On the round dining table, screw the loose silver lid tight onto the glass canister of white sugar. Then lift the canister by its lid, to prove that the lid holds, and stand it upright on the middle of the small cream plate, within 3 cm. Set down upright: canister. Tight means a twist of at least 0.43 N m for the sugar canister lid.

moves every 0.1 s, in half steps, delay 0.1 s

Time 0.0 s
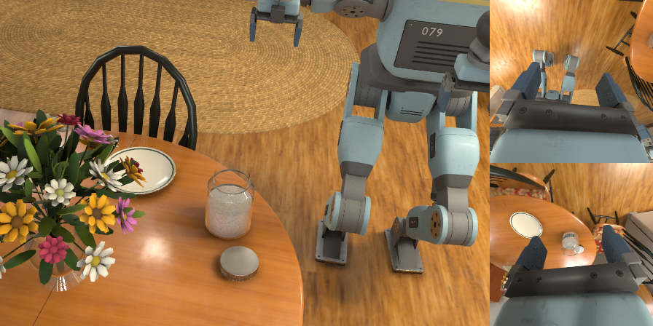C539 R529665571500600500600500491094e483662648 L626660501500600500400500509094e722627526

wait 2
R498500499
R497500497498498499500
R495502496
R492502494498498499500
R491504492498496499500
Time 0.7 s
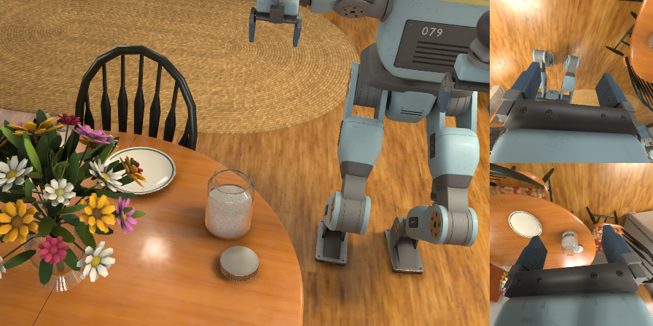C539 R529665571501600499600499492094e483663648 L626659501500600500400500509094e722627526

R489504491497494497500
R485504490497494497500
R483506489497494497500e502518501
R483508486495492496500e501522498
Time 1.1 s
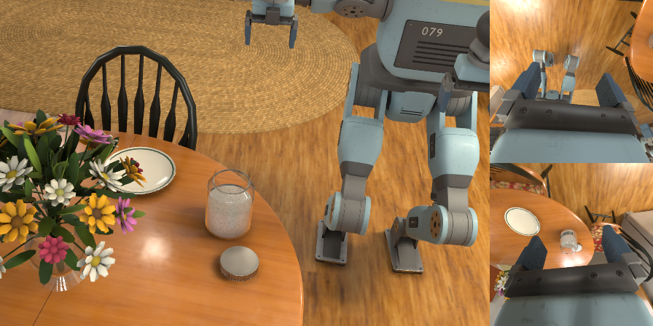C539 R526666569502600498600498496094e483664649 L626659501500600500400500509094e722627526

R481508482495490496500e500520500
R480510481495490496500
R480510481494490495500
R477514481493488496500e503522500
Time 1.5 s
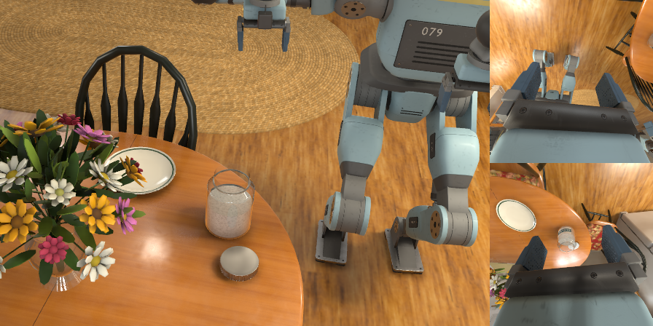C539 R521668565506600494600494504094e483668649 L626659501500600500400500509094e722627526

R475516477493488496500e504524493
R475516474493486496500e503526490
R476518472493484496500e503524490
R477520471491484498500e503524490
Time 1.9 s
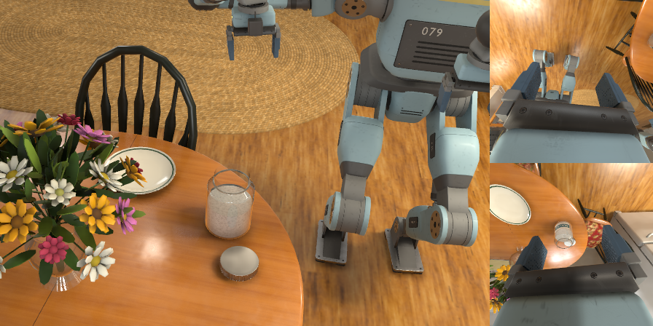C539 R516671559510599489599492515094e484674648 L626659501500600500400500509094e722627526

R477522468491482498500e504524485
R478522464491480498500e503524484
R479524462490480500500e505528478
R482526459490478500500e505526475
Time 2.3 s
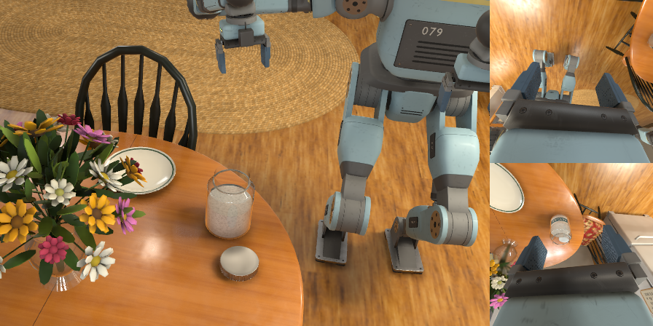C539 R511676552513598485595491529094e484680644 L626660501500600500400500509094e722627526

R483526455492478501500e504526473
R484528453490476502500e506526471
R488526451489474504500e507524467
R494526448491474505500e506522464
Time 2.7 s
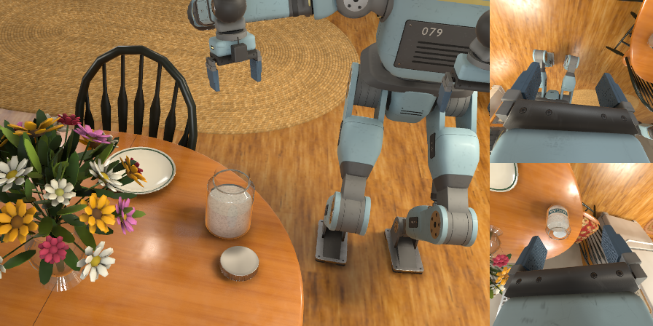C539 R507682542516597481588495547094e485685637 L626659501500600500400500509094e722627526

R495524444489472507500e506518461
R497524441489470507500e507514457
R500522440490470510500e508514455
R503520440491470511500e509510451
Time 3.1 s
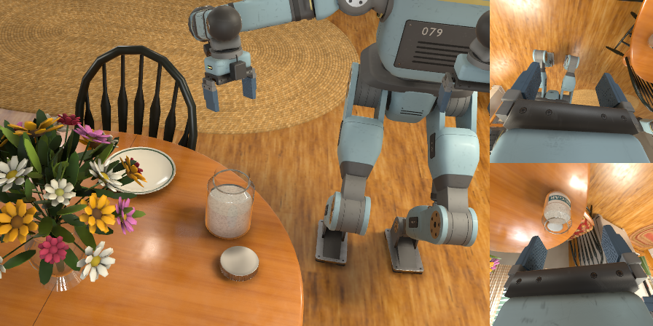C539 R506688529516596477576503565094e487688628 L626659501500600500400500509094e722627526

R507518438490468512500e508504452
R508514437489468514500e508498452
R509510435490468515500e509492448
R512506435493466515500e510490446
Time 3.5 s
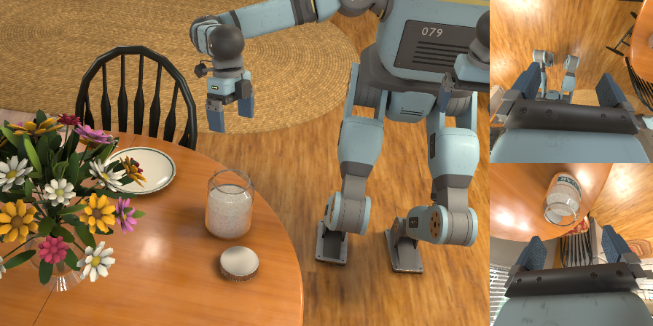C539 R507691516512596474557515581094e489688616 L626659501500600500400500509094e722627526

R515504437494466516500e510486446
R522504438494468513500e511482449
R527502439495468512500e513480446
R530500442498466509500e515476445
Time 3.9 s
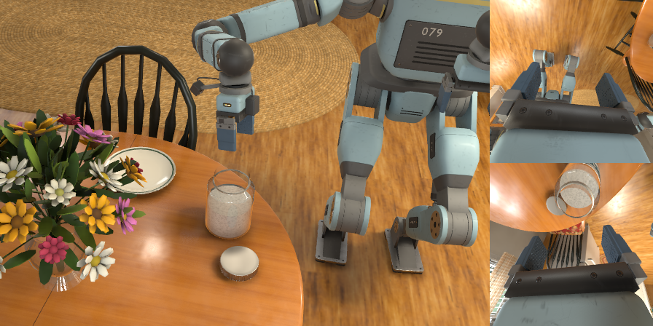C539 R510692503508596473535523591094e490685607 L626660501500600500400500509094e722627526

R533500444502464507500e516472446
R536502450502464507500e516470449
R536502457503464505500e517468452
R531502463506462505500e516462456
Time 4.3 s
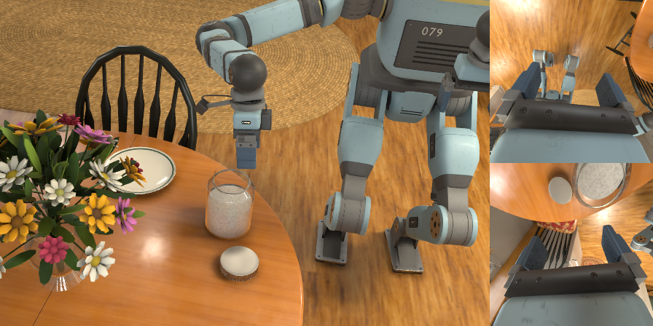C539 R518693489510597477504523597094e495678592 L626660501500600500400500509094e722627526

R527500468508462506500e516458459
R520500472506464508500e514454465
R516498477506464508500e514456467
R508494481508466506500e514454470
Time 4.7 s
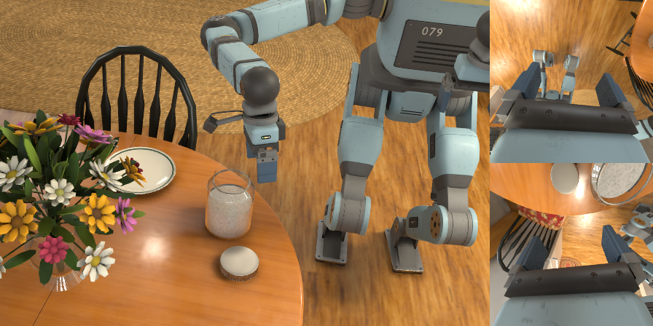C539 R523693482510598486475517595094e498668584 L626660501500600500400500509094e722627526

R504492483508468506500e514456473
R499490486505470507500e512458479 Le500500500
R496488486505472507500e511460483 Le500500500
R492484488505476507500e513458485
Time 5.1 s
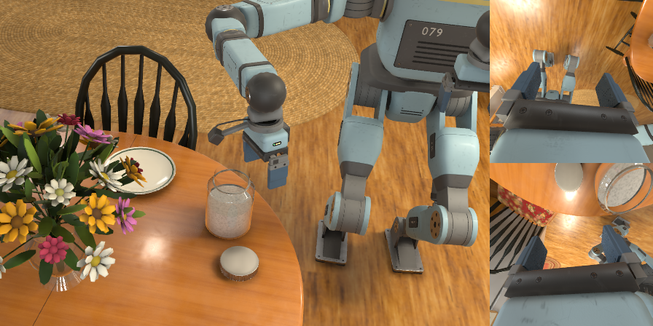C539 R524691479508599493451510587094e501659578 L626660501500600500400500509094e722627526

R489484491505480507500e511458486
R488482493503480505500e510462488
R488482493502482504500e508468494
R488484495502486504500e507474495
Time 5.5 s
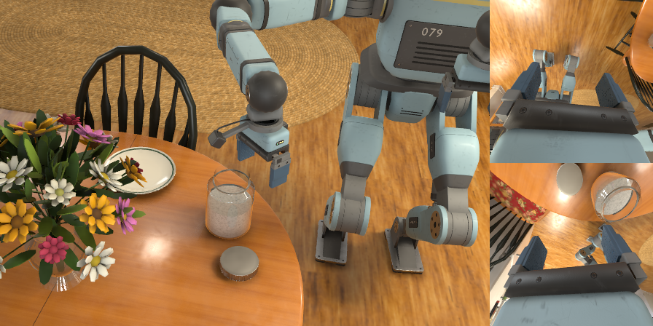C539 R521687477504600498437505578094e503650576 L626659501500600500400500509094e722627526

R488484495502488504500e508472494
R488486495502490504500e507478495
R490486497502490504500e507480495
R490490500500492503500e503482500
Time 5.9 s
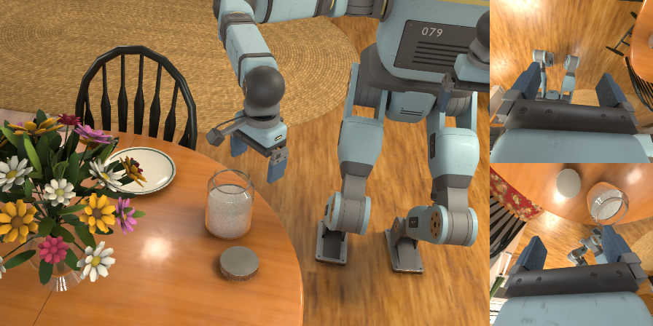C539 R519684476501600499431501572094e505645575 L626659501500600500400500509094e722627526

R493492499500496503500
R496494499502498501500
hold
hold
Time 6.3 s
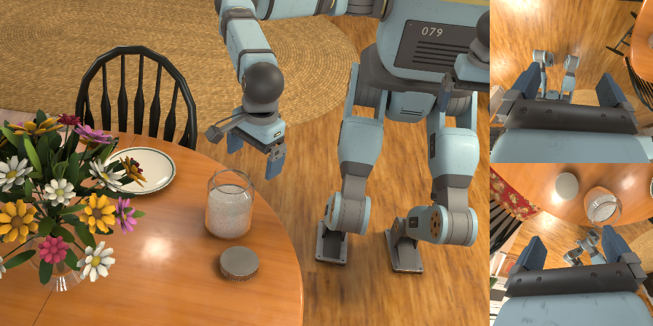C539 R517682476500600500428500570094e505644575 L626659501500600500400500509094e722627526

R500516497
R498536493
R496562489
R496582483e506528489
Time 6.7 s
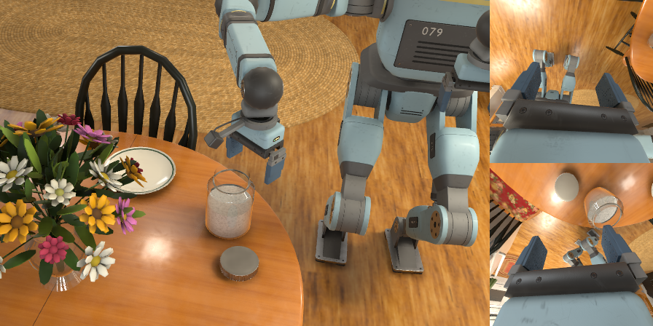C539 R517688475500600500428500570094e505647574 L626659501500600500400500509094e722627526

R497594482e510528485
R497598482
R496600483
R496600486
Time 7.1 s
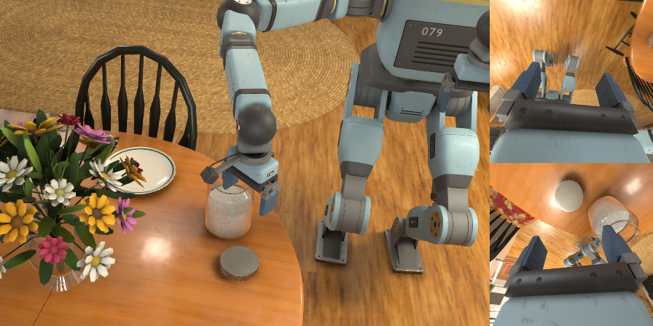C539 R516708471500600500428500570094e508655570 L626659501500600500400500509094e722627526

R497598487e515538481
R498592490
R499578494
R500564500
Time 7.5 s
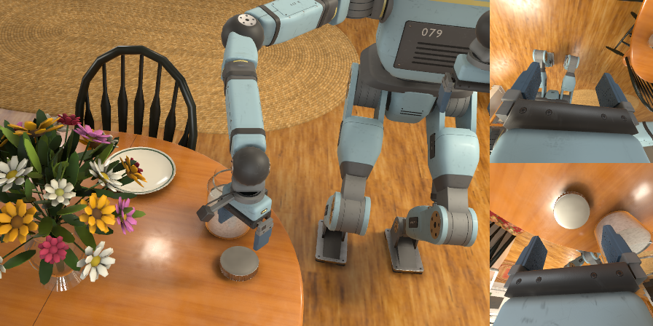C539 R516730468500600501428500570094e511664566 L626660501500600500400500509094e722628526

R499544502
R500528500
R501512498
hold
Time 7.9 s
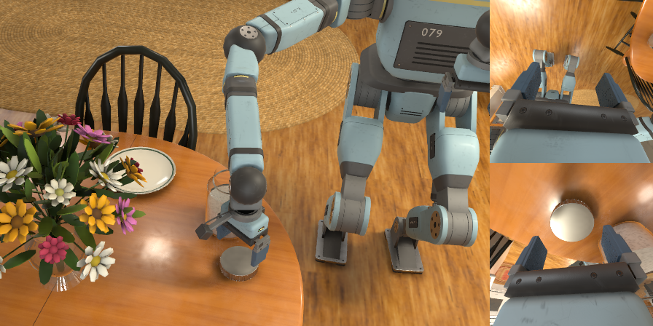C539 R516739468500600500428500570094e512668565 L626659501500600500400500509094e722628526

hold
hold
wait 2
R500514503
R499528504
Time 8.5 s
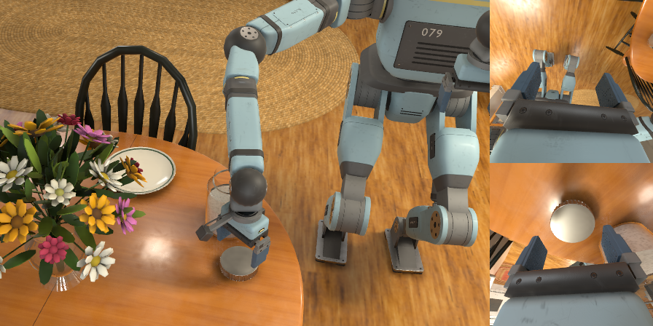C539 R516740469500600500428500570094e512668565 L626659501500600500400500509094e722628526

R499540504
R500542503e508512494
R502538501e508514496
R500530500e507516498
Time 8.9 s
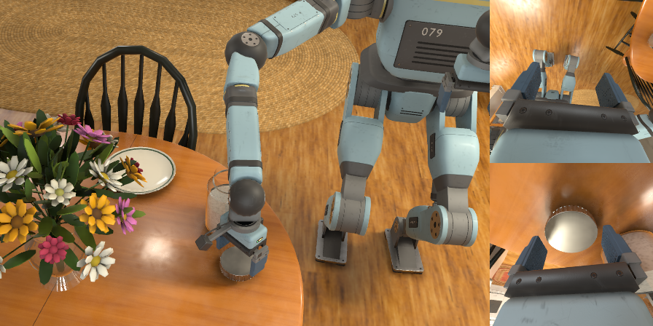C539 R516748469500600500428500570094e513672565 L626659501500600500400500509094e722627526

R499524502e504514498
R500518500e504506498
R500510500
hold
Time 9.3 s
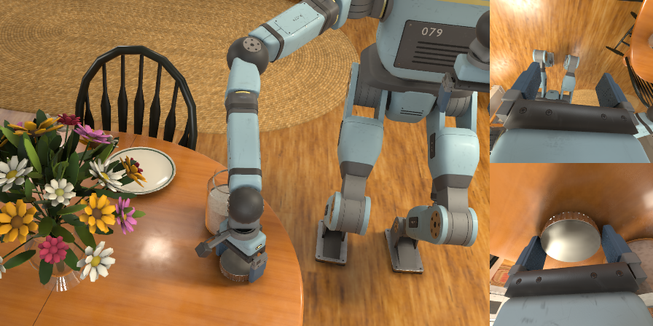C539 R516752469500600500428500570094e514674564 L626660501500600500400500509094e722627526

R500500500
R500500500500500500460
R500500500500500500460
R500500500500500500460
R500500500500500500490
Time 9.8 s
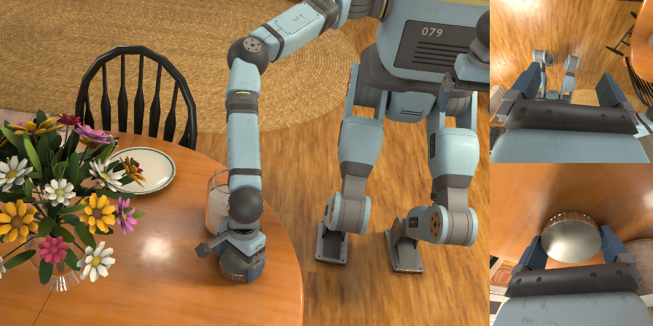C539 R516752469500600500428500570087e514674564 L626659501500600500400500509094e722627526

R500490500500500500490
R500472500500500500490
R500454500
R500442500
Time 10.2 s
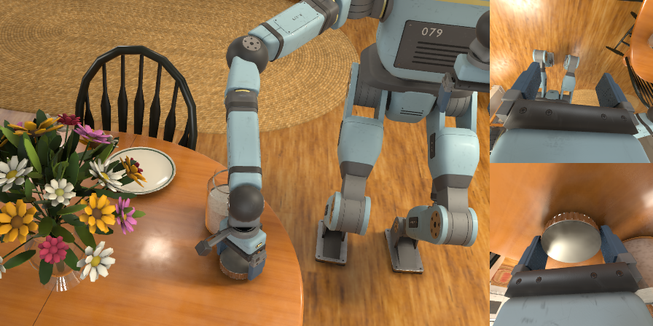C539 R516748469500600500428500570087e513671565 L626660501500600500400500509094e722627526

R500444500
R500460500
R500478500
R500492500
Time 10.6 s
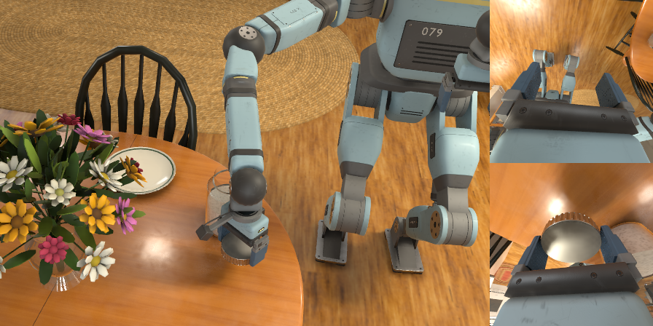C539 R516738469500600500428500570087e511667566 L626659501500600500400500509094e722627526

hold
hold
R500482500500496500500e498486499
R500460500500492500500e495476503
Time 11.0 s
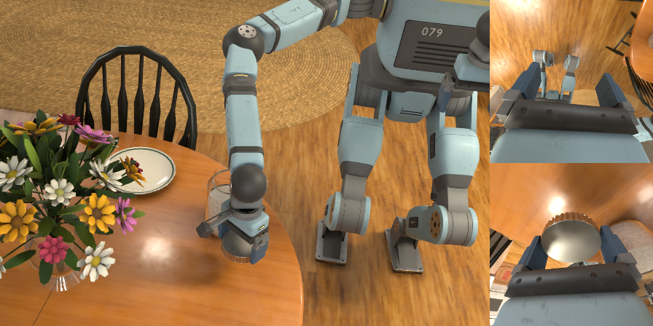C539 R516736469500600500427500569087e511666566 L626660501500600500400500509094e722627526

R499432502500478500500e490470510
R499412504500464500500e486460514
R497400513500458500500e481454520
R494402529500456500500
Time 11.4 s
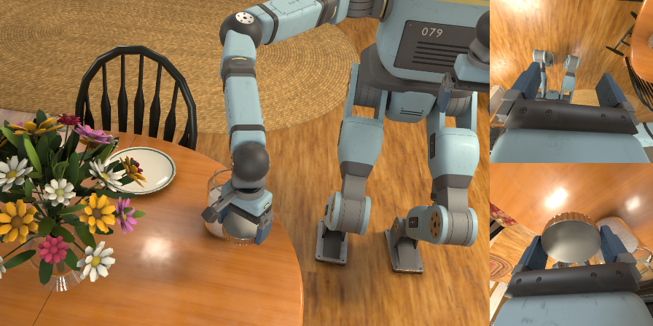C539 R515718471500600500413500550087e508658570 L626659501500600500400500509094e722627526

R487420554500454500500
R480444577501454498500
R478472593501454498500
R478494596501458498500e446496590
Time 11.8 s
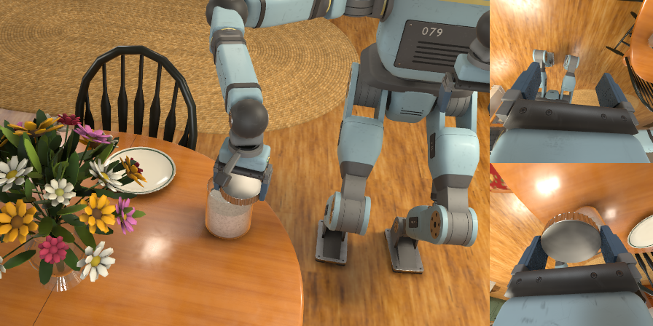C539 R512705486500600500401500517087e497653585 L626660501500600500400500509094e722627526

R481508583501468498500e458500579
R485514565500480500500e469506563
R489520545502492501500e481504542
R494518526e491506521
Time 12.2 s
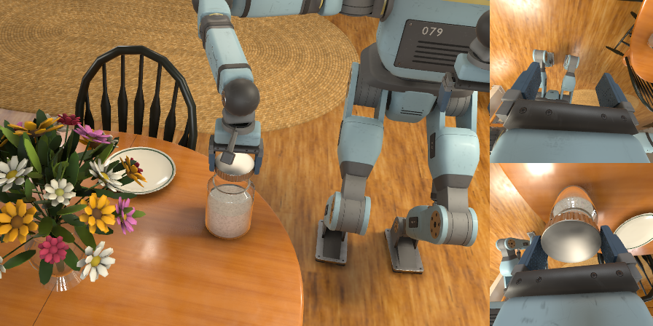C539 R509707501500600499400500500087e490654599 L626659501500600500400500509094e722627526

R498510512e496504507
hold
R500500500
hold
hold
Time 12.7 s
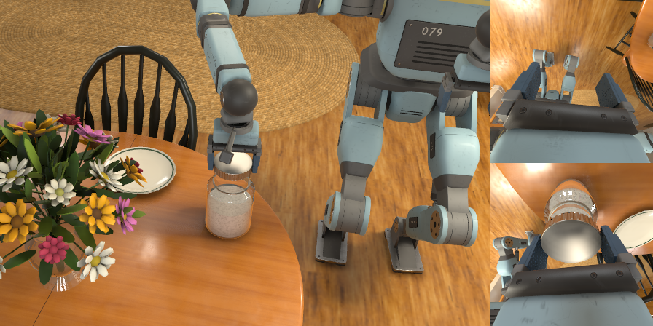C539 R508709503500600500400500500087e489654601 L626659501500600500400500509094e722627526

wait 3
R500508497
R500516497
R500520497
R500520497
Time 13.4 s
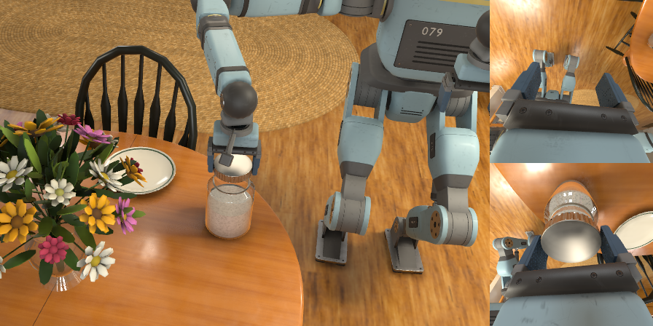C539 R508711502500600500400500500087e489655600 L626659501500600500400500509094e722627526

R500518500
R500518500
R500518500
R500516500500504500500
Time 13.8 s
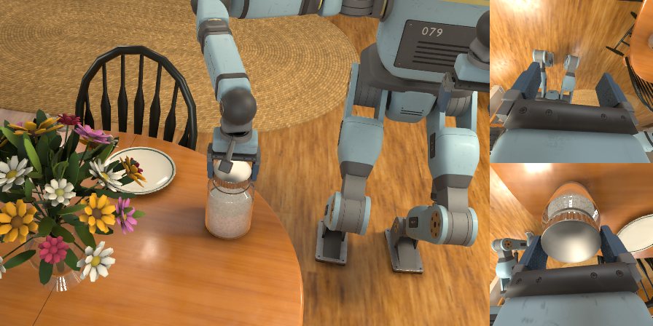C539 R509715502500600500400500500087e490656599 L626659501500600500400500509094e722627526

R500510500500522500500
R500506500500548500500
R500506500500578500500e500500500
R500506500500598500500
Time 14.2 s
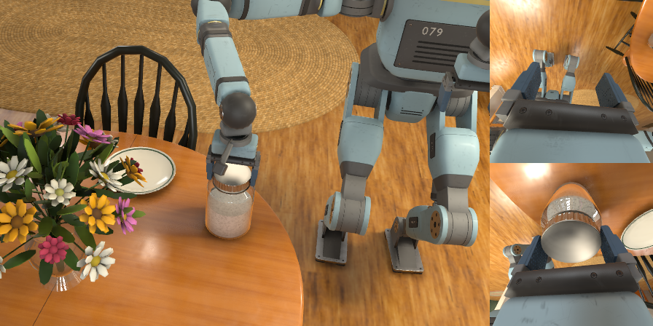C539 R509716502500600500403500526087e490657599 L626659501500600500400500509094e722627526

R498506499500608500500e501498498
R498508499500610500500
R498508499500612500500
R498508499500612500500e501494498
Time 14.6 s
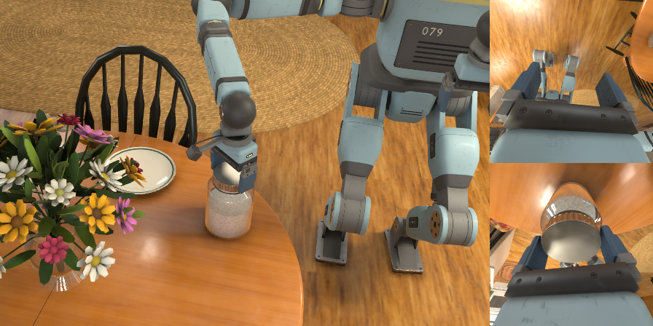C539 R509716502500600500452500588087e490657599 L626659501500600500400500509094e722627526

R498508499500610500500
R498508499500610500500
R498508499500612500500
R498508499500612500500e501496498
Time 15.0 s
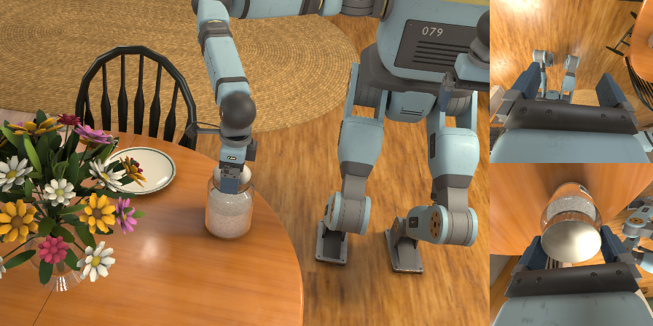C539 R509717502500600500522500597087e490656599 L626659501500600500400500509094e722627526

R498510499500612500500
R498510499500610500500
R498510499500610500500
R498510499500612500500e500500500
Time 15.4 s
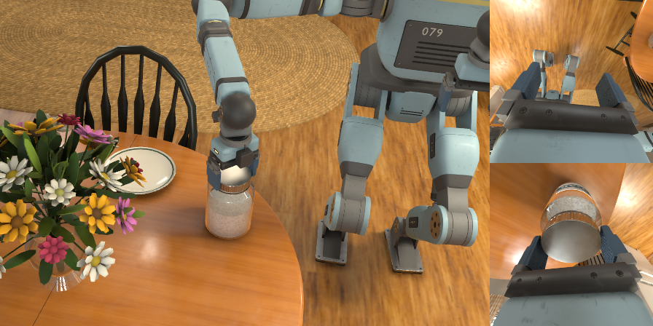C539 R509717502500600500592500539087e490656599 L626659501500600500400500509094e722627526

R498510499500612500500e501492498
R498510499500610500500
R498512499500610500500
R498512499500612500500
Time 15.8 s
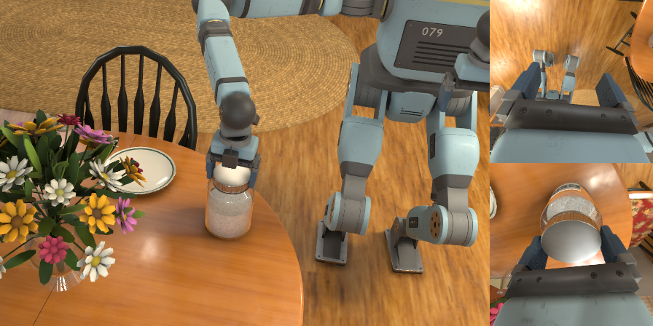C539 R509717502500600500591500458087e490656599 L626659501500600500400500509094e722628526

R500516500500612500500e500500500
R500520500500612500500e500500500
R500524500500612500500e500504500
R500526500500610500500e500506500
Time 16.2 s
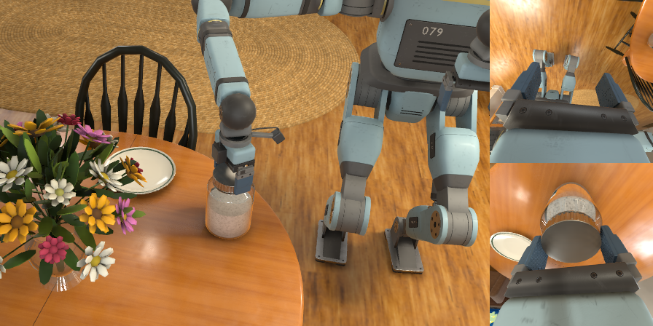C539 R509717502500600499529499404088e490656599 L626659501500600500400500509094e722627526

R497528500501612498500e500506500
R497526500501612498500e502500494
R499526502500612500500
R500524500500608500500
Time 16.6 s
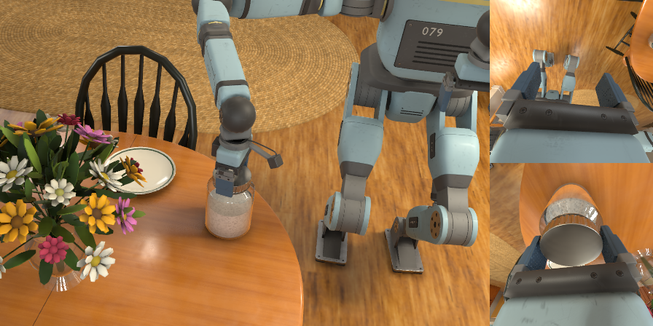C539 R509719502500600500449500414087e490655599 L626659501500600500400500509094e722627526

R497524500501588498500
R497524500501564498500
R499522502500536500500
hold
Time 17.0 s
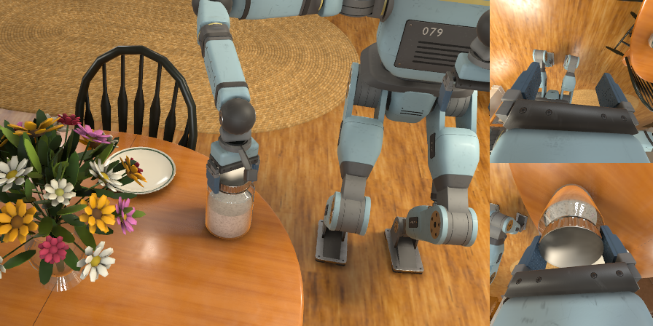C539 R509720502500600499410500456086e490656599 L626659501500600500400500509094e722627526

R497520500503504500500
hold
hold
R499510502
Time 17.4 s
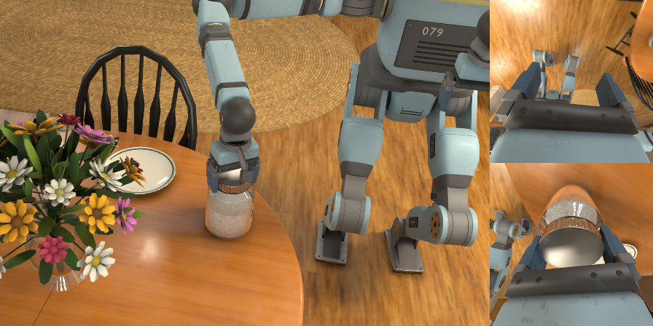C539 R509720502500600499410500457086e490656599 L626659501500600500400500509094e722627526

R500502500502500501510
R500500500
hold
hold
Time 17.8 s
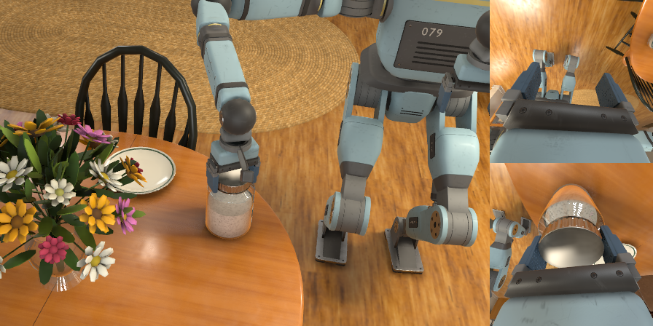C539 R509720502500600500410500457094e490656599 L626659501500600500400500509094e722627526

R500498500500498500500
R500492500500478500500e501488498
R500482500500456500500
R500476500500440500500
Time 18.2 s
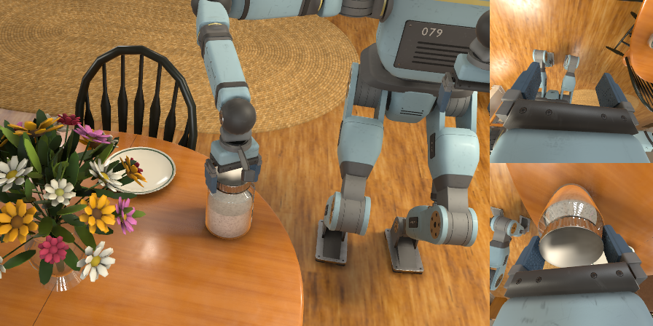C539 R509719502500600500415500447094e490655599 L626660501500600500400500509094e722628526

R500478500501432498500
R499478502501428498500
R498478499500430500500
R500480500500442500500e500492500
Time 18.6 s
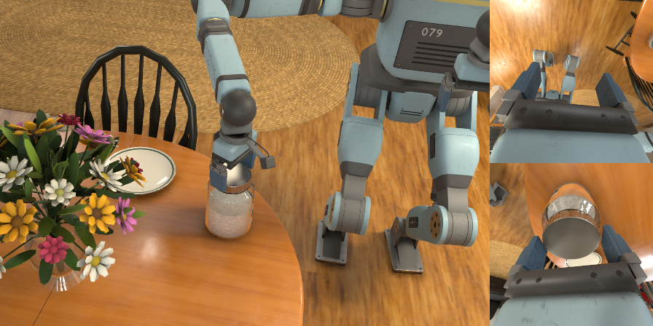C539 R509713502500600500453500412094e490655600 L626659501500600500400500509094e722628526

R500484500500460500461e500492500
R500492500500480500500e500496500
R500498500500494500500
hold
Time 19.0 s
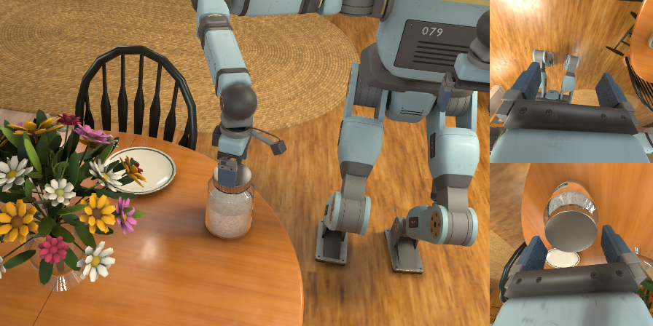C539 R509711502500600500477500403071e490653600 L626659501500600500400500509094e722627526

hold
hold
R500502500
R500508500
R500516500
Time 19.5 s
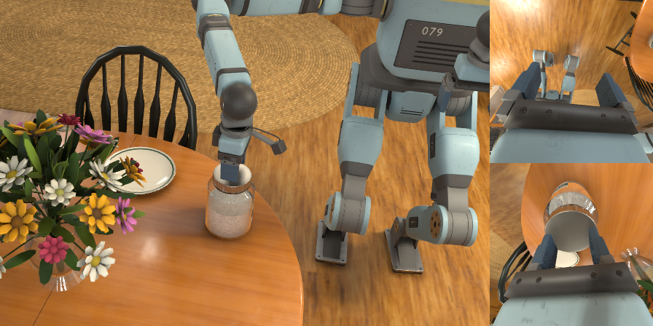C539 R509711502500600500477500403055e490654600 L626659501500600500400500509094e722627526

R500522500
R500526500
R500532500
R500542500500502500500
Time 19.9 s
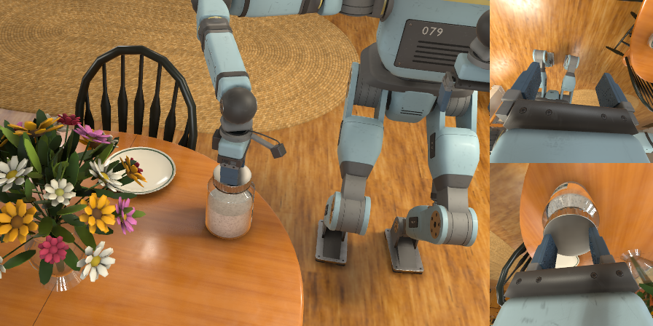C539 R509713502500600500477500403055e490654599 L626659501500600500400500509094e722627526

R498548499501516498500
R498550499501536498500
R498550499500556500500e500508500
R498552499501570498500e501502498
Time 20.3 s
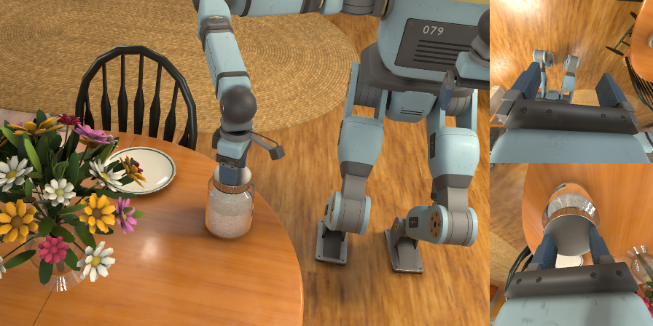C539 R509713502500600499461499408055e490655599 L626659502500600500400500509094e722627526

R498552499501578498500
R496552499500578500500
R493552499500564500500
R492552501503548500500
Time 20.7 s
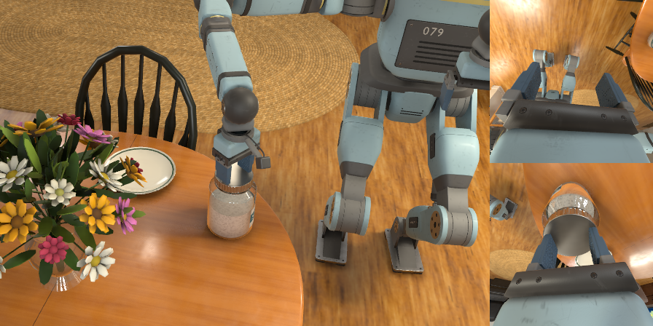C539 R509713502500600499420500440055e490654599 L627659502500600500400500509094e722628526

R493552499503530500500
hold
hold
R494538501
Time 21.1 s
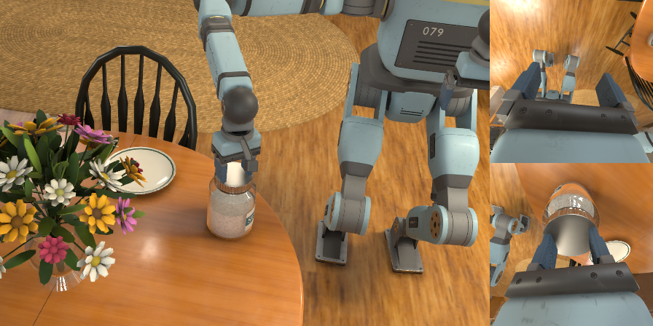C539 R509713502500600500412500453055e490654599 L627659502500600500400500509094e722628526

R497526500500504500500
R497512500500502500500
R500500500
R500492500500500500500
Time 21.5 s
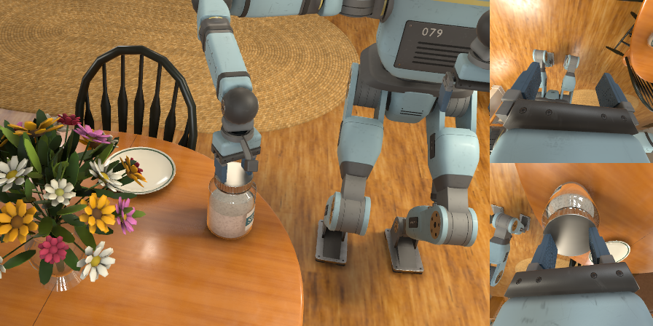C539 R509713502500600500412500453055e490654599 L626659501500600500400500509094e722628526

R500484500500500500539
hold
R500496500
hold
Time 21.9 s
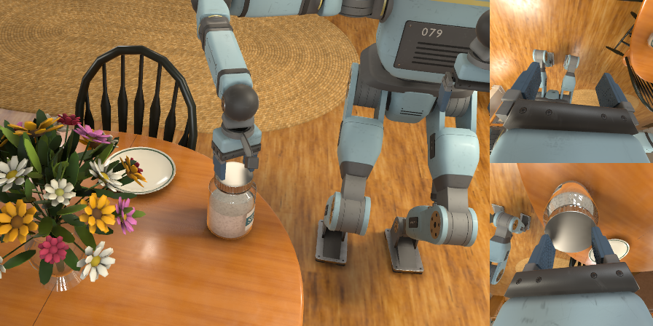C539 R509711502500600500412500453084e490654600 L626659501500600500400500509094e722627526

hold
hold
R500502500
R500514500
R500526500e501502496
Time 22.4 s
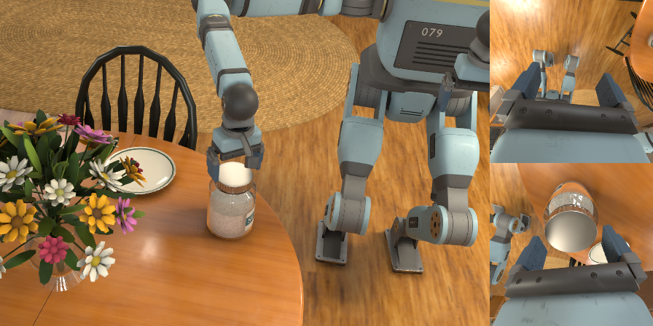C539 R509711502500600500412500453094e490654599 L626659501500600500400500509094e722627526

R500528500e502498494
R500526500e500504500
R500514500e500506500
hold
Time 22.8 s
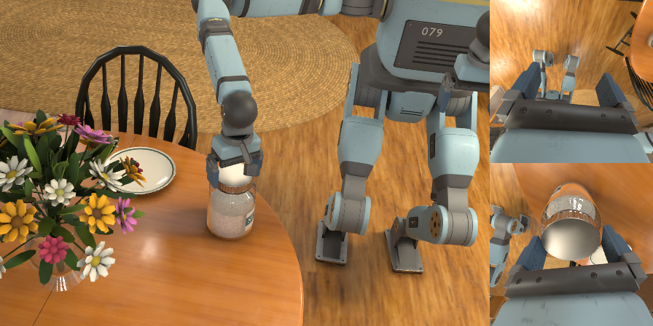C539 R509717502500600500412500453094e490655599 L626659501500600500400500509094e722627526

hold
R500500500500500500460
R500502500500500500460
R500502500500500500460
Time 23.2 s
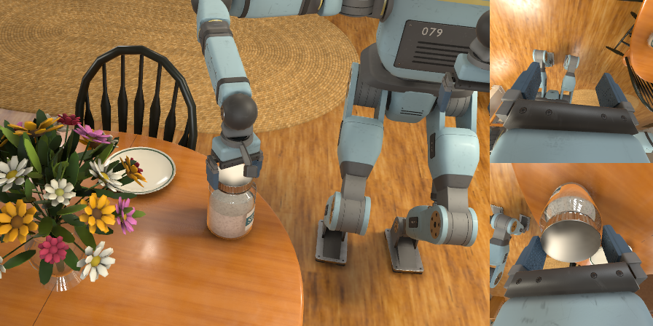C539 R509717502500600500412500453094e490655599 L626659501500600500400500509094e722627526

R500500500500500500460
R500498500500500500490
R500488500500500500490
R498472499500500500490
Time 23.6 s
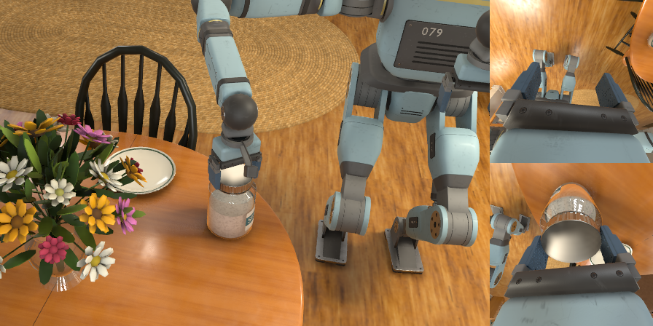C539 R509717502500600500412500453086e490655599 L626659501500600500400500509094e722627526

R501450498
R503434500
R502422501
R500428500
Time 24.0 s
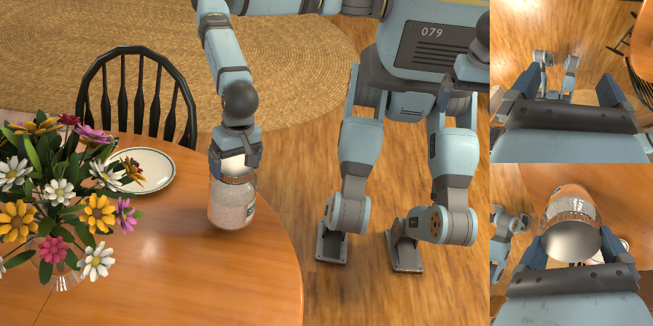C539 R509708502500600500412500453086e490653600 L625659501500600500400500509094e722627526

R502446501
R502464501
hold
R503488500
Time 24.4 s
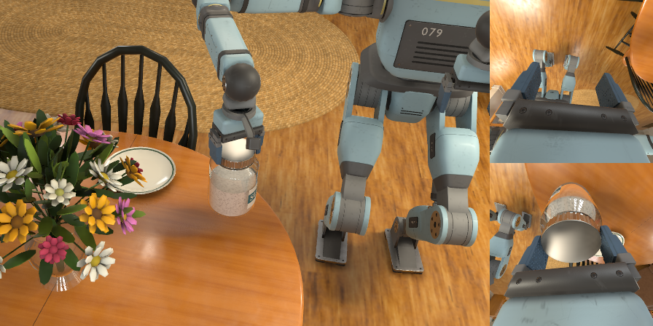C539 R509698502500600500412500453086e490651600 L625660501500600500400500509094e722627526

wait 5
R502490501
hold
hold
hold
R491490511
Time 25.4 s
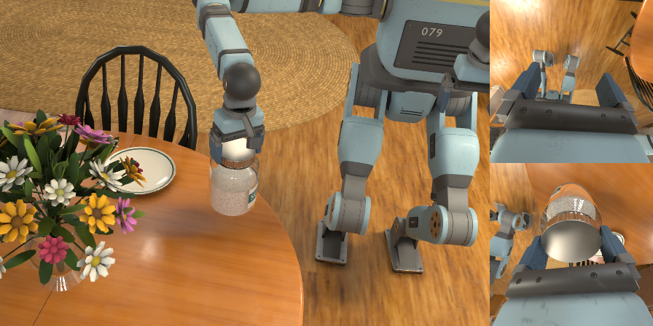C539 R509698502500600500412500453086e490650600 L625660501500600500400500509094e722627526

R478492518e493494518
R460492529
R448492538
R436494546
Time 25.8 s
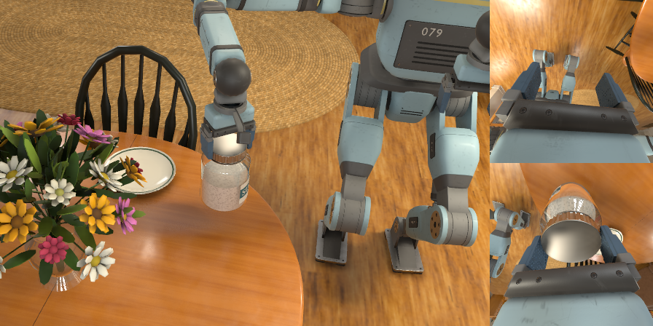C539 R503698506500600500412500453086e488650604 L625660501500600500400500509094e722627526

R431496549
R427496551
R427494551
R427494551
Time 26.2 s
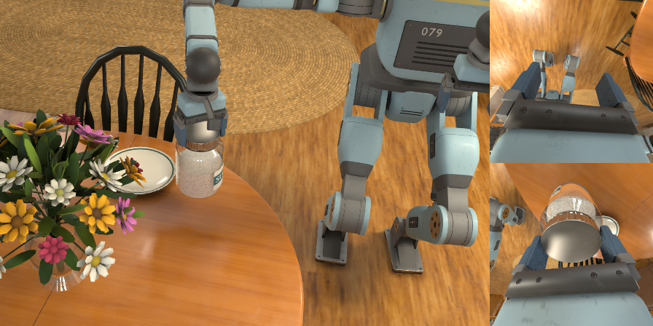C539 R485699519500600500412500453086e484654619 L625660501500600500400500509094e722627526

R427494551
R427496551
R427498551
R427502551
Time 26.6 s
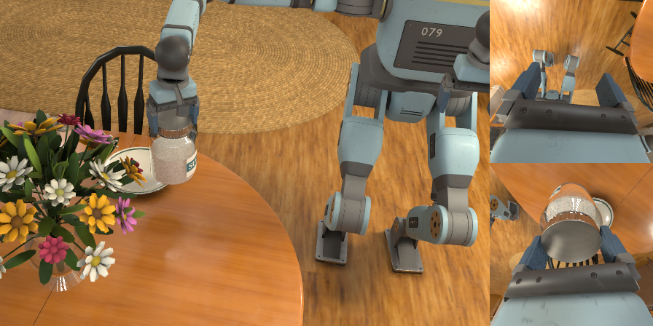C539 R468700530500600500412500453086e482656630 L625660501500600500400500509094e722627526

R431506549
R438512544
R448516538
R461520528
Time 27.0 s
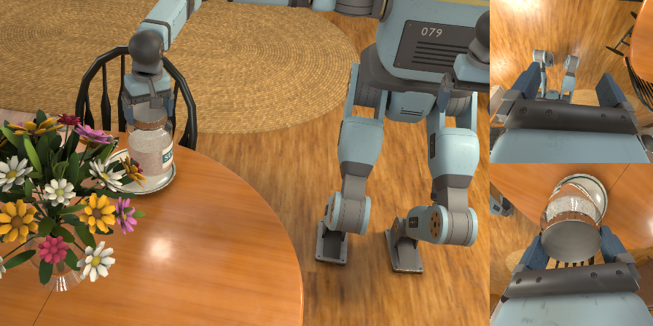C539 R454705540500600500412500453086e482658637 L625660501500600500400500509094e722627526

R473520520
R484514513
R491506508
hold
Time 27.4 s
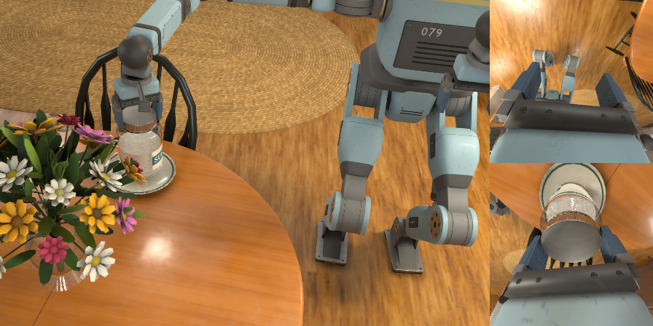C539 R450710543500600500412500453086e482659638 L625660501500600500400500509094e722627526

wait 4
R503490500
hold
hold
hold
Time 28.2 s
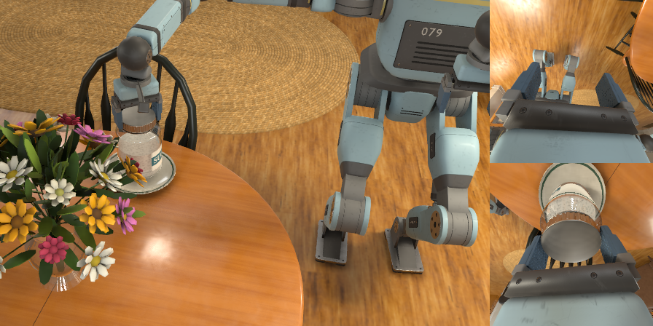C539 R450710543500600500412500453086e482659638 L625660501500600500400500509094e722627526

R502500501
R502510501
R502512501
R502508501
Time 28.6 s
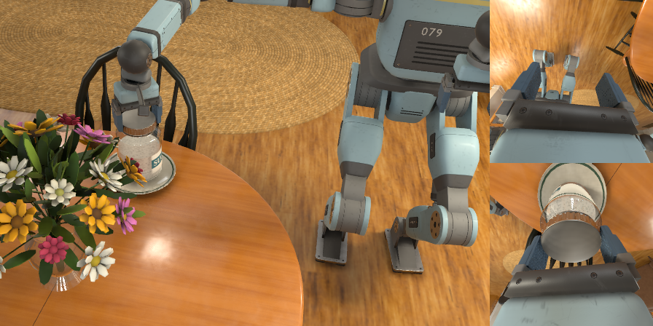C539 R450714543500600500412500453086e482659638 L625660501500600500400500509094e722627526

R503506500
R503504500
hold
hold
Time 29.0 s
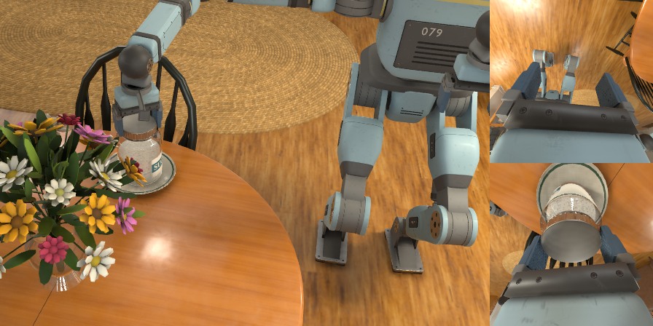C539 R450716543500600500412500453086e482659638 L625660501500600500400500509094e722627526

hold
R500502503500500500510
hold
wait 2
R500494500
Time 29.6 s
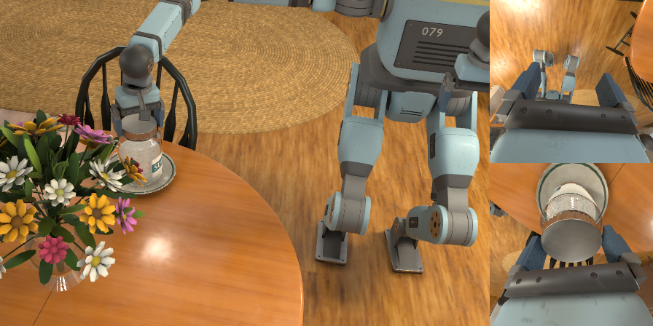C539 R450716543500600500412500453094e482659638 L626660501500600500400500509094e722627526

R500480500
R500464500
R500454500
R500444500
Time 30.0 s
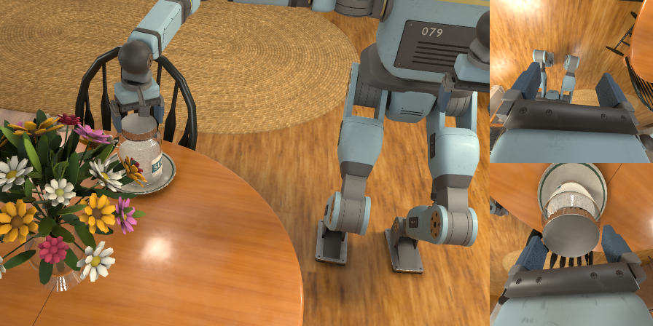C539 R450710543500600500412500453094e482659638 L626660501500600500400500509094e722627526

R500434500
R501432498
R501442498
R500458500
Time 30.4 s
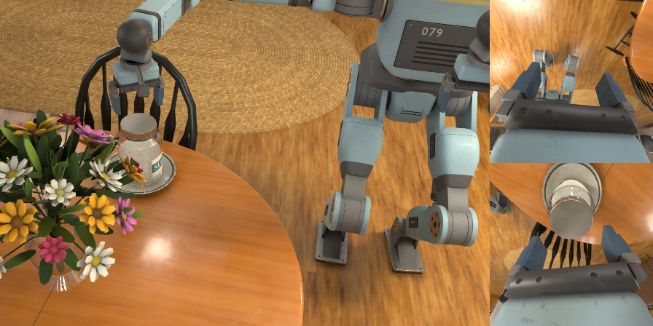C539 R450697543500600500412500453094e482658638 L626659501500600500400500509094e722627526

R499472502
R500484500
hold
hold
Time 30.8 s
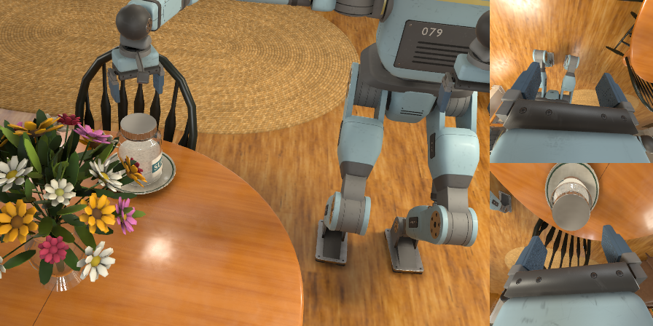C539 R450691543500600500412500453094e482658638 L626660501500600500400500509094e722627526

hold
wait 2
R497502500
R497504500
hold
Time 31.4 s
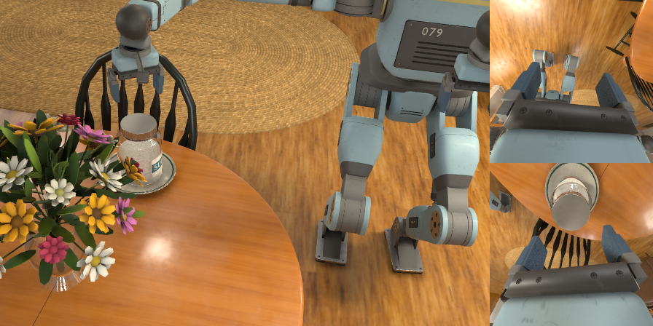C539 R450692543500600500412500453094e482658637 L626659501500600500400500509094e722627526

hold
hold
hold
hold
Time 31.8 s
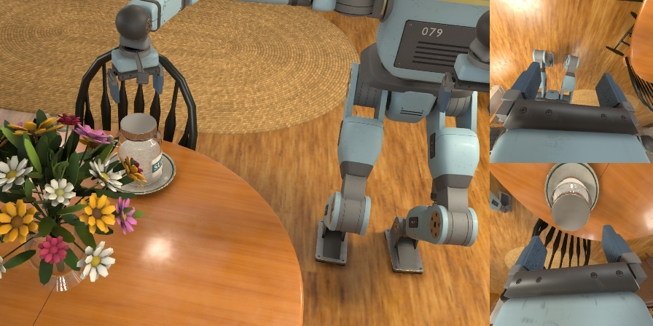C539 R450692543500600500412500453094e482658638 L626659501500600500400500509094e722627526

hold
hold
hold
hold
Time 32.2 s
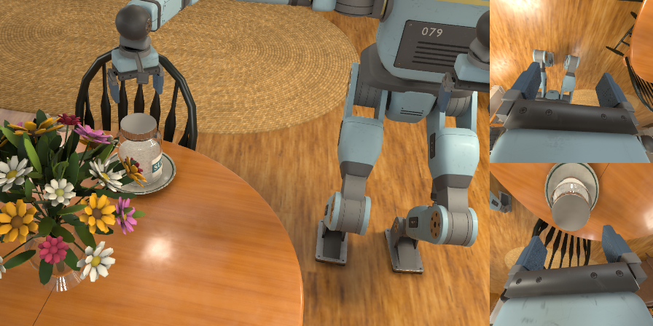C539 R450692543500600500412500453094e482658638 L626659501500600500400500509094e722627526

done
